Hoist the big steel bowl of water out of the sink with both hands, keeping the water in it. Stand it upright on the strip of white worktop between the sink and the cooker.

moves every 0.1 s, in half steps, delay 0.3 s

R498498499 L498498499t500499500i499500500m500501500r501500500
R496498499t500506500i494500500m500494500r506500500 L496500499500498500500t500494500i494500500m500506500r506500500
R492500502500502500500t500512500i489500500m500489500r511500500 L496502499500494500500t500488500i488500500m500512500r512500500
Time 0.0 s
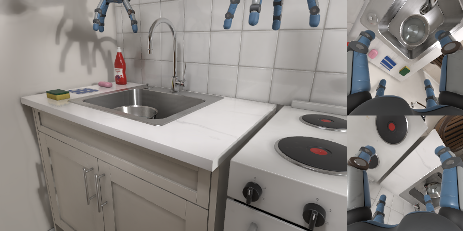C518 R562486413500600500419500558195t500390679i609500679m500609679r391500679e539431311 L437485519500600500581500442196t500610679i610500679m500390679r390500679e340437487

R487504507502504500500t500511500i489500500m500489500r511500500 L496506499500486498500t500489500i488500500m500512500r512500500
R482510510502508500500t500508500i489500500m500489500r511500500 L496510501500476498500t500492500i489500500m500511500r511500500
R475516516502510501500t500505500i489500500m500489500r511500500 L497516503501468498500t500495500i489500500m500511500r511500500
R467522526502510501500t500505500i489500500m500489500r511500500 L497524503501466498500t500495500i489500500m500511500r511500500
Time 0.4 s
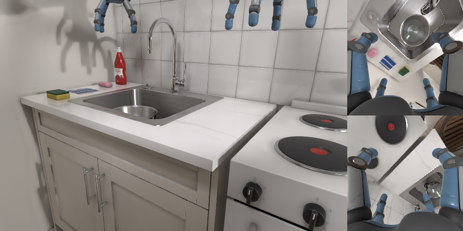C518 R562486413500600500419500559181t500400679i601500679m500601679r399500679e539431311 L437485519500600500583500445181t500600679i600500679m500400679r400500679e340438487

R459530534502512501500t500506500i489500500m500489500r511500500e501512533 L495532503500464498500t500494500i489500500m500511500r511500500
R450536541502512501500t500507500i489500500m500489500r511500500e501510539 L493538506501464498500t500492500i489500500m500511500r511500500
R444540542502512501500t500508500i489500500m500489500r511500500 L493542506501464498500t500492500i489500500m500511500r511500500
R441542545502510501500t500508500i489500500m500489500r511500500 L493542504501464496500t500491500i488500500m500512500r512500500
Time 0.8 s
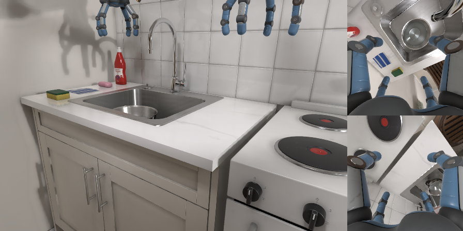C518 R556491418499600502424498565160t500408679i587500679m500587679r413500679e539433313 L437490520501600500594499467160t500592679i587500679m500413679r413500679e338439487

R443540546502510501500t500509500i489500500m500489500r511500500 L492544502499464496500t500491500i488500500m500512500r512500500
R443540546502512501500t500509500i489500500m500489500r511500500e499520548 L494544501500464498500t500491500i488500500m500512500r512500500
R443542544502512501500t500509500i488500500m500488500r512500500e496516546 L494544501501464498500t500491500i488500500m500512500r512500500
R443540544502510501500t500509500i488500500m500488500r512500500e495520550 L494544499501464498500t500491500i488500500m500512500r512500500
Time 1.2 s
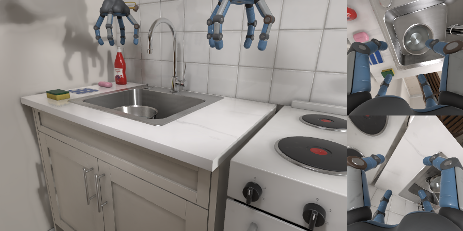C518 R544500428498600503430497571137t500418679i574500679m500574679r426500679e540436320 L436500521503600502600497495135t500582679i573500679m500427679r427500679e335443488

R441540547502510501500t500510500i488500500m500488500r512500500e494522553 L493544497501464498500t500489500i488500500m500512500r512500500
R441538547504512501500t500512500i494500500m500494500r506500500 L493544497501464496500t500488500i495500500m500505500r505500500
R441540547504512501500t500512500i494500500m500494500r506500500 L493546496501466496500t500488500i495500500m500505500r505500500
R441540547502512501500t500512500 L495544495500466498500i499500500m500501500r501500500
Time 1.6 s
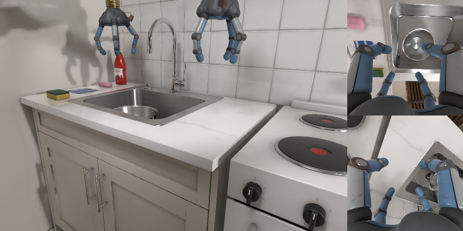C518 R532510439498600504437495577111t500429679i560500679m500560679r440500679e539439330 L435510521503600503597496524109t500570679i559500679m500441679r441500679e333448489

R441540547502510501500t500504499i491500498m500491498r509500498e487522557 L495542495500464498500t500493498i486500497m500514497r514500497
R443540544504510501500t500512496i479500494m500479494r521500494e485520557 L495544495501464498500t500497500i499500500m500501500r501500500
R443538546504512501500t500503499i498500499m500498499r502500499e484524555 L492544494501464498500t500495499i494500499m500505499r505500499
R443538546502512501500t500501501i507500502m500507502r493500502e481526558 L494544491501464498500t500498501i506500501m500494501r494500501
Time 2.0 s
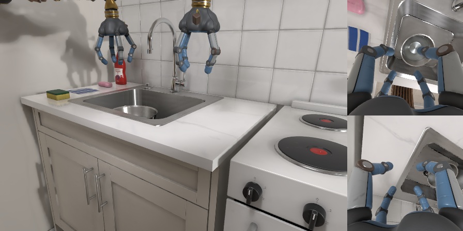C518 R517520451497600506445493583087t500445679i552500679m500552679r448500679e537445343 L434522521504600504585494553087t500556679i551500679m500449679r449500679e330453490

R443540544502510501500e479528558 L494544491501464498500
R443542544504510501500e478532556 L494544493501464498500
R443540546504512501500i502500500m500502500r498500500e475532559 L496544491500464498500
R443540544502512501500e472532558 L495542489500464498500
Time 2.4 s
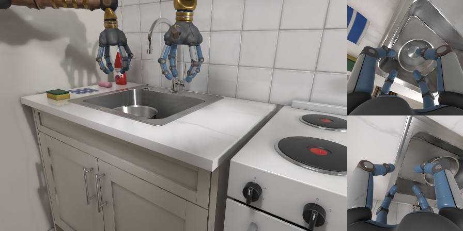C518 R506529460497600507452492587081t500448678i549500678m500549678r451500678e534448352 L433531520504600506569492572082t500552679i549500678m500450678r450500678e328457490

R443542544504512501500e472530554 L495542489501464496500
R445542544504512501500e468532557 L493544489501464498500
R448542543504510501500e467532553 L495542489501464498500
R450542541504510501500e466528549 L498540492501464498500
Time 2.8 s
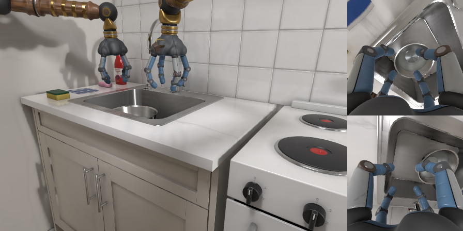C518 R493538471496600509460490591085t500448679i552500679m500552679r448500679e528454364 L432541519504600507546491589085t500552679i552500679m500448679r448500679e327462490

R457540535502512501500 L496538493500464498500
R464536529502512501500 L499530494500464498500
R472534521504510501500 L499524494501466498500
R479530515504510501500 L499520494501466498500
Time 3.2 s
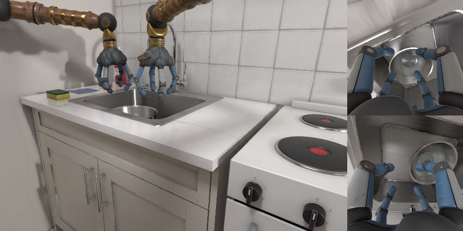C518 R481549482497599511470488595085t500448679i552500679m500552679r448500679e520461378 L431552517504600509515490598085t500552679i552500679m500448679r448500679e327469490

R486524509504510501500 L501516496501470498500
R493518504502508500500 L501510498500476498500
R498510500502506500500 L501504498500484500500
R500506498 L500502498500492500500
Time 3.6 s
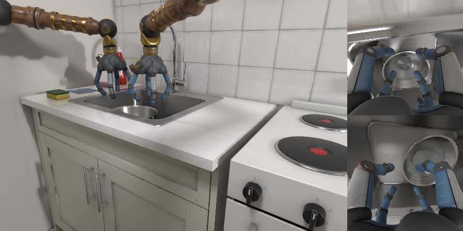C518 R476556487497599513477487596085t500448679i552500679m500552679r448500679e517465381 L431557517503599510491490599085t500552679i552500679m500448679r448500679e327471490

L500500498500496500500
R500500498
L501498496
hold
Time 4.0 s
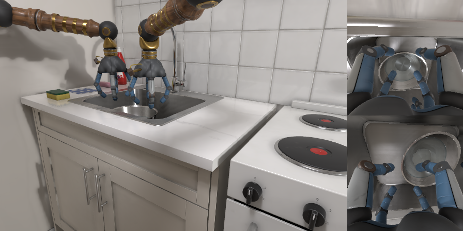C518 R475558487497599514481486597085t500448679i552500679m500552679r448500679e516467382 L431559517502599510481490598085t500552679i552500679m500448679r448500679e328473490

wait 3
R501496494 L501496496
hold
L501496496
R499498496
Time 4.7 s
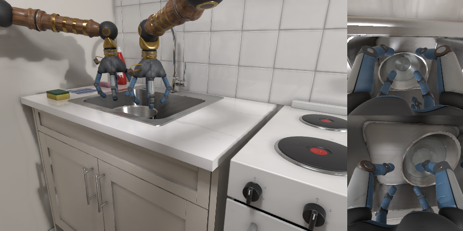C518 R475558487497599514480486597085t500448679i552500679m500552679r448500679e516467382 L431559517502599510480490598085t500552679i552500679m500448679r448500679e328473490

hold
Rt500503500i497500500m500497500r503500500 Lt500496500i497500500m500503500r503500500
R501504498t500509500i491500500m500491500r509500500 L500502498t500490500i491500500m500509500r509500500
R501510498t500512500i488500500m500488500r512500500 L498510499t500487500i488500500m500512500r512500500
R501522498t500512500i488500500m500488500r512500500 L498522499t500488500i488500500m500512500r512500500
R501534498t500504499i495500499m500495499r505500499 L498534500t500494500i495500500m500505500r505500500
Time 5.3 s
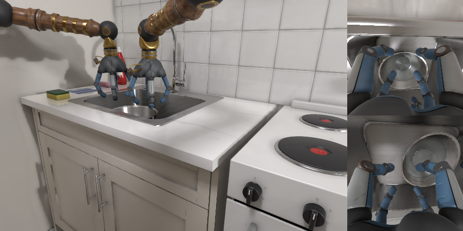C518 R475558487497599514480486597084t500448679i552500679m500552679r448500679e516467382 L431558517502599510480490598084t500551679i552500679m500448679r448500679e328473490

R501540498t500512495i482500493m500482493r518500493 L500540500t500497500i495500500m500505500r505500500
R501542498t500503500i497500500m500497500r503500500e490526511 L500542500t500496499i496500499m500504499r504500499
R500542498t500508497i489500496m500489496r511500496e490526509 L500540498502500500500t500490496i487500495m500513495r513500495
R500538498t500496502i505500503m500505503r495500503e490526509 L499538496t500498499i498500499m500502499r502500499
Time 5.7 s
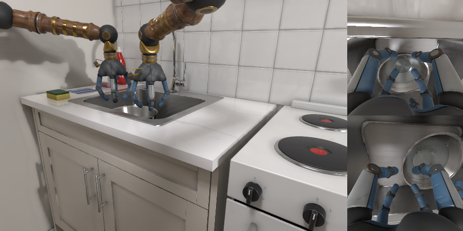C518 R475563487497599514480486597058t500461679i539500679m500539679r461500679e516471382 L431563517502599510480490598057t500537679i539500679m500461679r461500679e328476490

R500532498t500503500i495500499m500495499r505500499 L501532496t500504501i501500501m500499501r499500501
R498526499t500510497i485500494m500485494r515500494 L503526495t500506502i505500503m500495503r495500503
R498514499t500500501i499500500m500499500r501500500 L503514495
R500504498t500494503i509500504m500509504r491500504 L501504496
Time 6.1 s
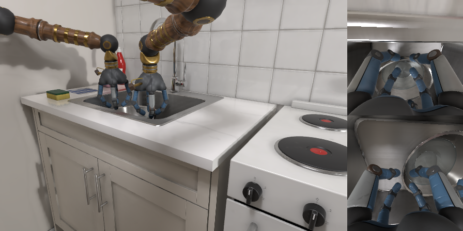C518 R476573487497599514480486597042t500468676i530500676m500530676r470500676e515476383 L431573518502599510480490598042t500530677i531500676m500469676r469500676e329481489

R498500499r485500506 L501500496
Rt500498501i505500503m500505503r494500503 Li499500500m500501500r501500500
Rt500505500i497500501m500497501r503500501 Lt500496500i495500500m500505500r505500500
Ri495500500m500495500
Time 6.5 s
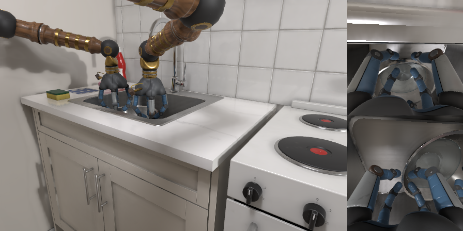C518 R475577488497599514480486597044t500467678i531500677m500531677r469500677e514478384 L431577517502599511480490598052t500536679i536500679m500464679r464500679e330483489

Rt500505500i494500500m500494500r506500500 Lt500495500i495500500m500505500r505500500
Rt500505500i494500500m500494500r506500500 L500496498t500496500i495500500m500505500r505500500
Rt500505500i495500500m500495500r506500500 Lt500496500i495500500m500505500r505500500
Rt500505500i494500500m500494500r506500500 Lt500496500i495500500m500505500r505500500
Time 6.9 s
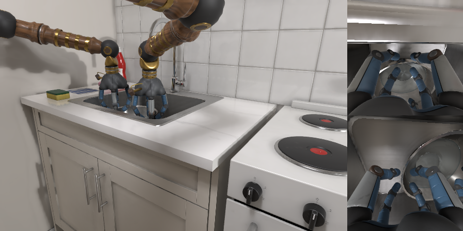C518 R475577488497599514480486597042t500469679i531500679m500531679r468500679e514478384 L431577517502599511480490598046t500533679i532500679m500468679r468500679e330483489

Rt500505500i494500500m500494500r507500500 Lt500496500i495500500m500505500r506500500
Rt500505500i494500500m500494500r507500500 Lt500496500i495500500m500505500r506500500
Rt500505500i494500499m500494499r507500499 Lt500495500i494500500m500506500r506500500
Rt500505500i494500499m500494499r507500499 Lt500495501i494500500m500506500r506500500
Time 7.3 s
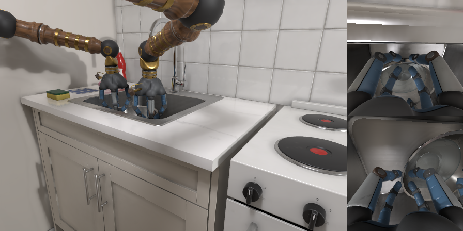C518 R475577488497599514480486597028t500476679i524500679m500524679r476500680e514478384 L431577517502599511480490598034t500527679i526500679m500474679r474500679e329483489

Rt500500499i494500500m500494500r502500499 Lt500495500i494500499m500506499r506500499
Rt500499499i495500500m500495500 Lt500501499i494500499m500506499r506500499
Ri495500500m500495500 Lt500502499i494500500m500506500r506500500
Ri494500499m500494499 Li500500499r505500500
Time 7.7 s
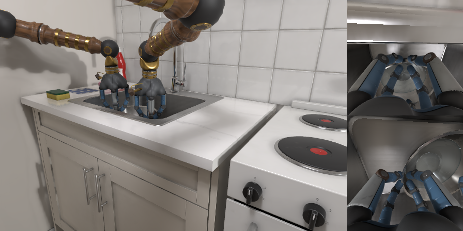C518 R475577488497599514480486597017t500481679i518500679m500518679r481500680e514478384 L431577517502599511480490598024t500523679i521500679m500479679r480500679e329483489

Ri494500499m500494499 Li501500499m500505500r505500500
Ri494500499m500494499 Lr506500499
Rt500506497i491501494m501491494r510501494 Lm500501499r506500500
Rt500515492i478501484m501477484r524501486 Lt500498499i498499499m500504498r503500498
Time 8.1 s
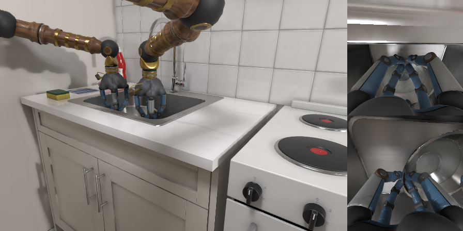C518 R475577488497599514480486597012t500480679i512499679m499512679r481499680e514478384 L431577517502599511480490598018t500524679i517500679m500486680r487500679e329483489

R501498496t500519489i472501479m501472479r530501481 Lt500488494i482499490m500519488r517500488
Ri474502481r526502484 Lt500478487i469499479m500533477r530500476
Rt500517490i473502480m501471479r524505484 Lt500474483i463499472m500539469r537500469
Rt500519488i469502476m501468475r526506481 Lt500475484i465498474
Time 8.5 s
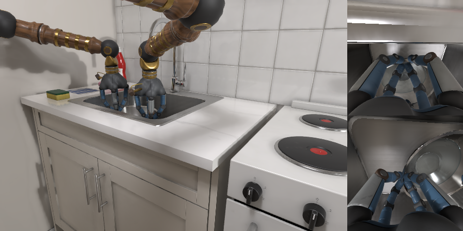C518 R475577488497599514480486597008t500482677i509498678m499509678r484498678e514479384 L431577517502599511480490598018t500524679i519501679m500487680r490500680e329483489

Rt500522486i466502473m502464471r530506478 Li467496475r535499471
Rt500522485i465501471m502463470r531506477 Li468495476m500536471r535499471
Rt500522485 Li469495476
Rr530507477
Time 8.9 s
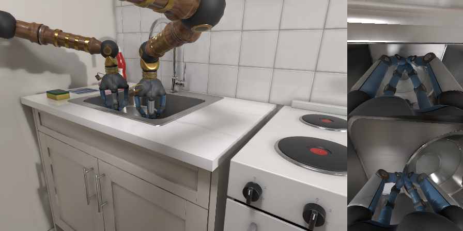C518 R475578488497599514480485597006t500484677i508499677m499509678r487496677e514479383 L431578517504599510480491598011t500521677i513504676m500490678r492501677e329484489

hold
R501490496
R501488496 L499492496
R501482496m502463469r530508478 L499484496
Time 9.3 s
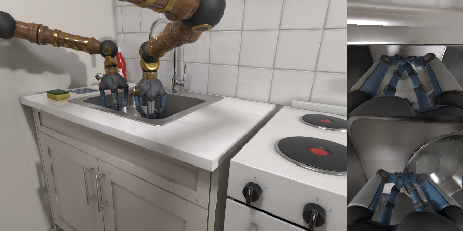C518 R475578488496599515480485597005t500484677i508499677m499509678r488496676e514479383 L431578517504599509480492598011t500520677i513504676m500490678r492501677e328484489

R501476496 L501478496
R503468493r529509478 L500470492i469494477
R504452489 L501458487
R503440485e505470497 L501446485
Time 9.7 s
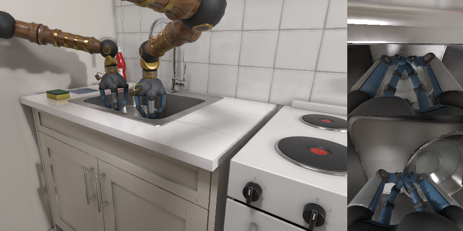C518 R475576488496599515480485597005t500484677i508499677m499509678r488496676e515478383 L431576517504599509480492598011t500520677i513504676m500490678r492501677e328483489

R502434481e507464494 L502438483504502507500
R503430479e507462496 L504432481
R506424480i465501471m502462468r529510478e509456494 L505428478503500505500
R506418480e506460492 L504422481e517480502
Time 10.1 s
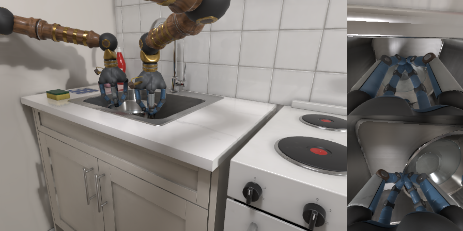C518 R475567486496599515480485597005t500484676i508499677m499509678r488497676e518472380 L432567515504599510480491598011t500520677i513503677m500490678r492501677e327476489

R506414482e504456493 L504416483e513456501
R504420483t501521486r528511479e503458493 L504424481t500475484i469493476e515446505
R504418483e501462496 L504422483e521450501
R506422482e501464494 L506426482e519456502
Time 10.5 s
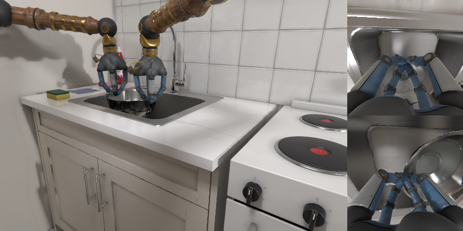C518 R476553482497599515480484597005t500484676i508499677m499509678r488497676e520465377 L433553512504599510480491598011t500520677i513503677m500490678r492501677e327472490

R508428482e501464494 L508432482
R508438480e501470494 L508442480
R508448480e501474494 L508452480
R506462480t501520487m502461467r528512480e501484496 L506464480
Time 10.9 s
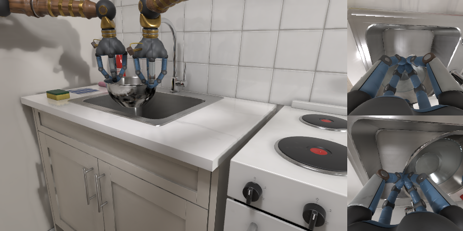C518 R477537479497599515480484597005t500484676i508499677m499509678r488497676e523455373 L434537508504599510480491598010t500520677i513503677m500490678r492500677e327462490

R507472484e500490498 L506476482
R505480486e498492500 L505484486i469492477
R502486489e497500505 L502490491
R501490494t501520487m502461466r527513480e496500507 L501492494
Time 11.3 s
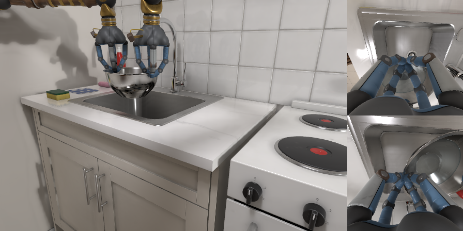C518 R479527475496599515480485597005t500484677i508499677m499509678r488497677e525449369 L435527504504599510480491598010t500520677i513503677m500490678r492500677e329456490

Re494500510 L499496494506502507500
L499496496
hold
hold
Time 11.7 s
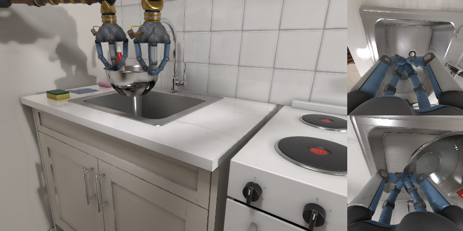C518 R480526474496599515480485597005t500484677i508499677m499509678r488497677e525449368 L436526503504599509480491598011t500520677i513503677m500490678r492500677e329456490

R501492494t501519487r526514480 L499494494
R502492491 L500494492506500507500
R505492486 L506496488
R510492481 L510496481
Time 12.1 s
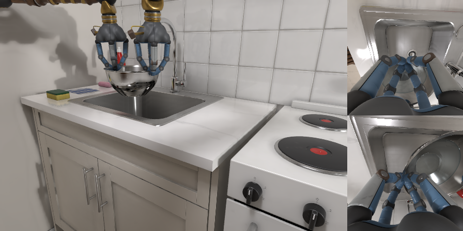C518 R480526474496599515480485597005t500484677i508499677m499509678r488497677e525449368 L436526503503599510481491598011t500520677i513503677m500490678r492500677e329455490

R518492471t501519487m503460465r526515481e508494484 L515496470
R525490459e514496474 L523494460
R533490447t501519488e520496462 L533494447
R541492437t501518488m501464470r527512479e524494451 L541494439t499476484i470491477
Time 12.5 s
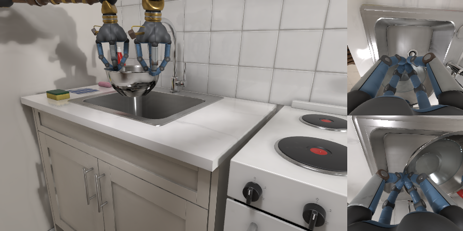C518 R481526471496599515480485597005t500484676i508499677m499509678r488497677e528449364 L438526501502599511480490598011t500520678i513503677m500490678r492500677e332455490

R548492431e527496440 L548496431
R552492426e526498436 L552496426
R556492423t501519487m500463468r527515479e525498431 L554496424
R558492423t501519487m500462468r527515480e522498427 L555496421
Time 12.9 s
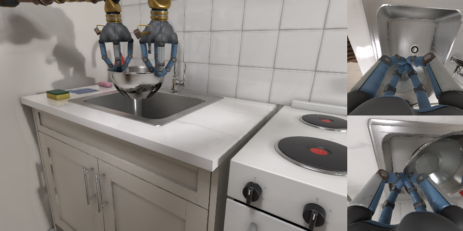C518 R488526462497599515480484597005t500484676i508499677m499509678r488497677e532448355 L444526491502599511480490598011t500520678i513503677m500490678r492500677e338454489

R560492424t501519487e520498426 L558496423
R560492424t501519487e516498426 L560496424
R563492426t501519487e512498427 L561496426
R563494428t501519488e508500430 L561496428
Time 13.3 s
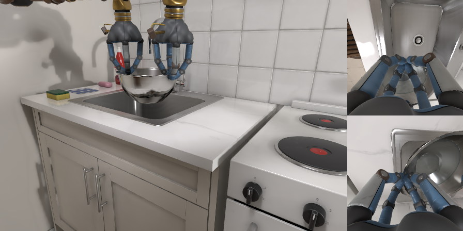C518 R501526445496599515480484597005t500484676i508499677m499509678r488497677e539448336 L457526475502599511480490597011t500520678i513503677m500490678r492500677e353454488

R564492430t501519488r526515481e505504435 L564496430
R564492430t501518488m500461467e503504434 L564496430
R564492432t501518488e499500436 L562496430
R562492432t501518488e496496441 L562496430
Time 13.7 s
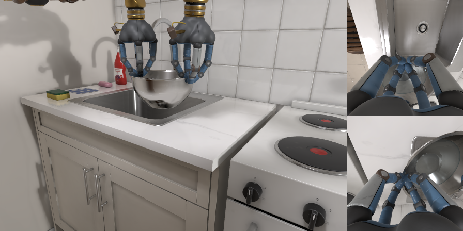C518 R515526429496599515480484597005t500484676i508499677m499509678r488498677e542448317 L472526459502599511480490598011t500520677i513503677m500490678r492500677e371454483

R560494432t501518488m500461466r526516481e495500444 L561498434
R559496435t501518488e494506450 L557502437
R552502443t501518488e494506458 L550508443
R544508453t501518488e496510464 L542512451
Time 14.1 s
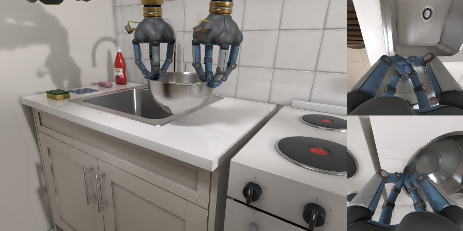C518 R530526414496599515480484597005t500484676i508499677m499509678r488497677e542449299 L487526443501599511480490598011t500520678i513503677m500490678r492500677e389454475

R533514464t501518488e497512480 L531518464t499476484i471490478
R521516475t501518488m501460465e499514488 L521522475
R511516485t501518488e501514496 L511522485
R502514491t502518488r525516482e502506508 L502518491
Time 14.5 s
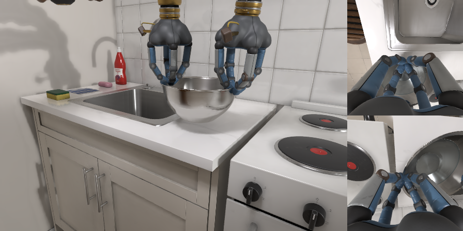C518 R543528401496599515480484597005t500484676i508499677m499509678r488498677e541452286 L499528431501599511480490598011t500520678i513503677m500490678r492500677e402456466

R499510496t502518488e502504510 L497514495
R498504499t502518488e502504510 L496508499
R498500499t502518488e502502510 L498502499
R495496497497500497500t502518488m501460464e503500512 L496502499
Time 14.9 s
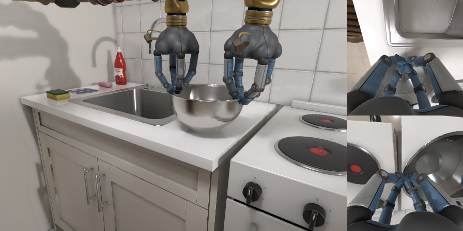C518 R547534397496599515480485597005t500484676i508499677m499509678r488498677e541455283 L503534427502599511480490598011t500520678i513503677m500490678r492500677e407459463

R495498497t502518488e503500512
Rt501517489m501464471r526513481e503502512
Rt501517489
Rt501517489 Lt499477484
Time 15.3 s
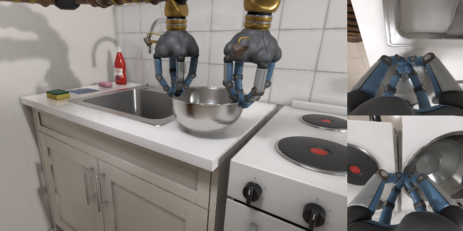C518 R547535397497599515480485597005t500484676i508499677m499509678r487498677e541455283 L503535427502599511480490598011t500520677i513503677m500490678r492500677e407460463

Rt501517489i467501473m501465472r526511481 Lt499478485i472492479m500535472r534500473
R498502500500502500500t501508496i483501489m501482489r513504493 L496504499500500500500t499489494i486496492m500518489r518500489
Rt500499500i499500500m500499500r500500501 Lt500500501i499500500m500501500r501500500
Ri501500500m500501500r499500500 Lt500501500i501500500m500499500r499500500
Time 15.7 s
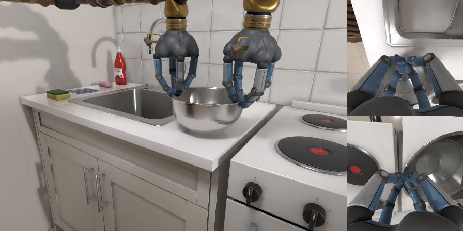C518 R547536397497599515480485597005t500484676i508499677m499509678r488497677e541456283 L503535427502599511481490598011t500520677i513503677m500490678r492500677e407460463

Rt500499499i501500499m500501499r499501499 Lt500502500i502499500m500499500r498500500
R498502499t500499500i501500499m500501499r498501499 Lt500502499i503499500m500499499
Rt500497500i502500499m500502499r496501500 Lt500503500i504499500m500498499r498499499
Rt500489501i515500500m500514499r488502501 Lt500509501i512498501m500487500r486499500
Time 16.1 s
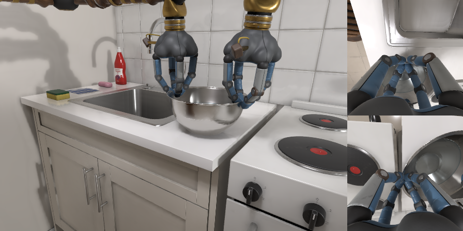C518 R547536397496599515481485597009t500482677i510499678m499511679r486496678e541456283 L503536427504599510480491598014t500521678i514504677m500488679r490501679e406461464

Rt500483501i525500500m500524499r483502501 Lt500514501i517498501m500481500r479500500
Rt500486502i523500501r485502502 Lm500482500r481500501
Rt500494501i512500501m500511501 Lt500504500i509499501m500489501r488500501
Rt500500501i503500501m500502502 Lt500499500i504499501
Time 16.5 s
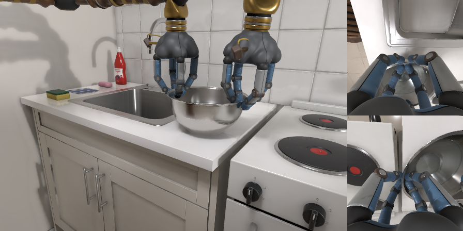C518 R547536397497599515481485597018t500478677i514500677m500515678r482497677e541456283 L503536427502599511480490598023t500526678i519502677m500484678r486500677e407460463

Rt500499500i501500501m500501501r496501500 Li503499501m500497501r496500501
R498492499t500493500i507500501m500507501r491501500 L496492501t500505500i508499500m500492500r492500500
R501482496t500487500i512500500m500513500r486500500e499486506 L492484502t500512500i513500500m500487500r487500500
R501466496t500487500i513500500m500514500r486500500 L492468502t500514500i514500500m500486500r486500500
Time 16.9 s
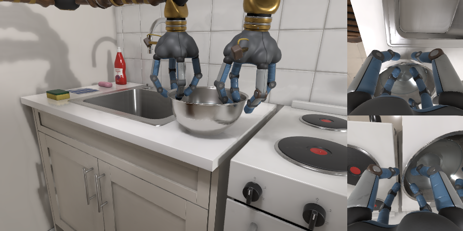C518 R547536397497599515481485597050t500465679i535500678m500535678r468499679e541456283 L503536427502599511481490598049t500536679i533501678m500467679r467500678e407460463

R500450498 L494452501t500509500i510500500
R495434497 L493434497
R492420494e495460503 L492420494
R487412487e491452496 L488414484i501500500
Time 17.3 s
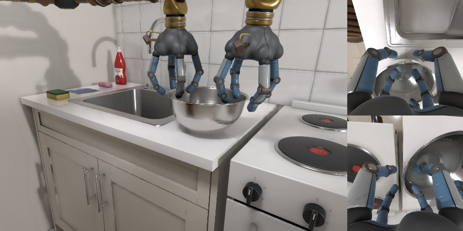C518 R548531396497599515481485597075t500452679i547500679m500547679r453500679e540452282 L503531427502599511480490598075t500548679i546500679m500454679r454500679e406457463

R478414478e489458488 L484414475
R474426475e488468484 L481426472
R476440475e488472484 L481440472
R479458480e492482492 L484458477
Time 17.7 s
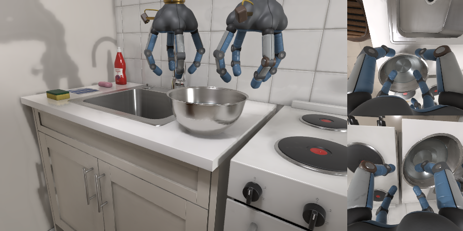C518 R546514394497599515481485597080t500450679i549500679m500550679r451500679e538442279 L501514425502599511480490598080t500550679i549500679m500451679r451500679e405447463

R486472485 L488474482
R490486492 L491486490
hold
hold
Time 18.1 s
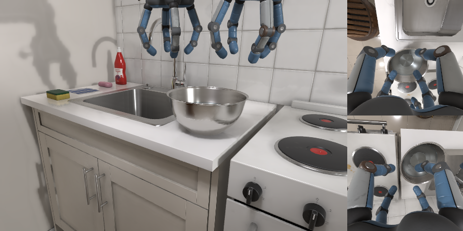C518 R542503390497599515481485597080t500450679i549500679m500550679r451500679e535437275 L498503420503599511480490598080t500550679i549500679m500451679r451500679e405442462

hold
hold
hold
hold
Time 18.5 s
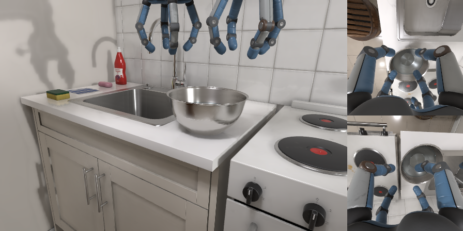C518 R541501389497599515481485597080t500450679i549500679m500550679r451500679e535436275 L498501419502599511481490598080t500550679i549500679m500451679r451500679e405441461

R494498501 L494498501
hold
hold
R496496499 L496498499
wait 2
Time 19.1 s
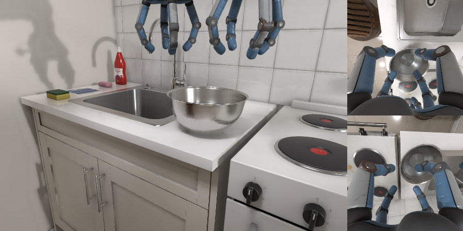C518 R541501389497599515481485597080t500450679i549500679m500550679r451500679e535436275 L497501419502599511481490598080t500550679i549500679m500451679r451500679e404441461

hold
hold
hold
hold
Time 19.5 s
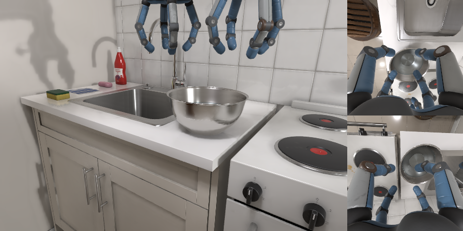C518 R541501389497599515481485597080t500450679i549500679m500550679r451500679e535436275 L497501419502599511481490598080t500550679i549500679m500451679r451500679e404441462

hold
hold
hold
hold
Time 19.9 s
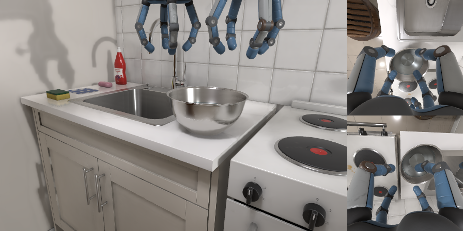C518 R541501389497599515481485597080t500450679i549500679m500550679r451500679e535436275 L497501419502599511481490598080t500550679i549500679m500451679r451500679e404441462

hold
hold
hold
hold
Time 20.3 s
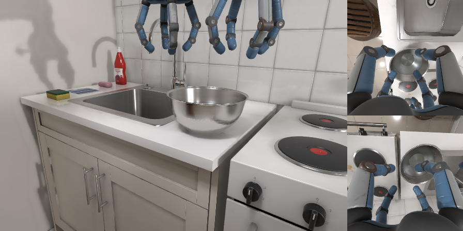C518 R541501389497599515481485597080t500450679i549500679m500550679r451500679e535436275 L497501419502599511481490598080t500550679i549500679m500451679r451500679e404441462

done
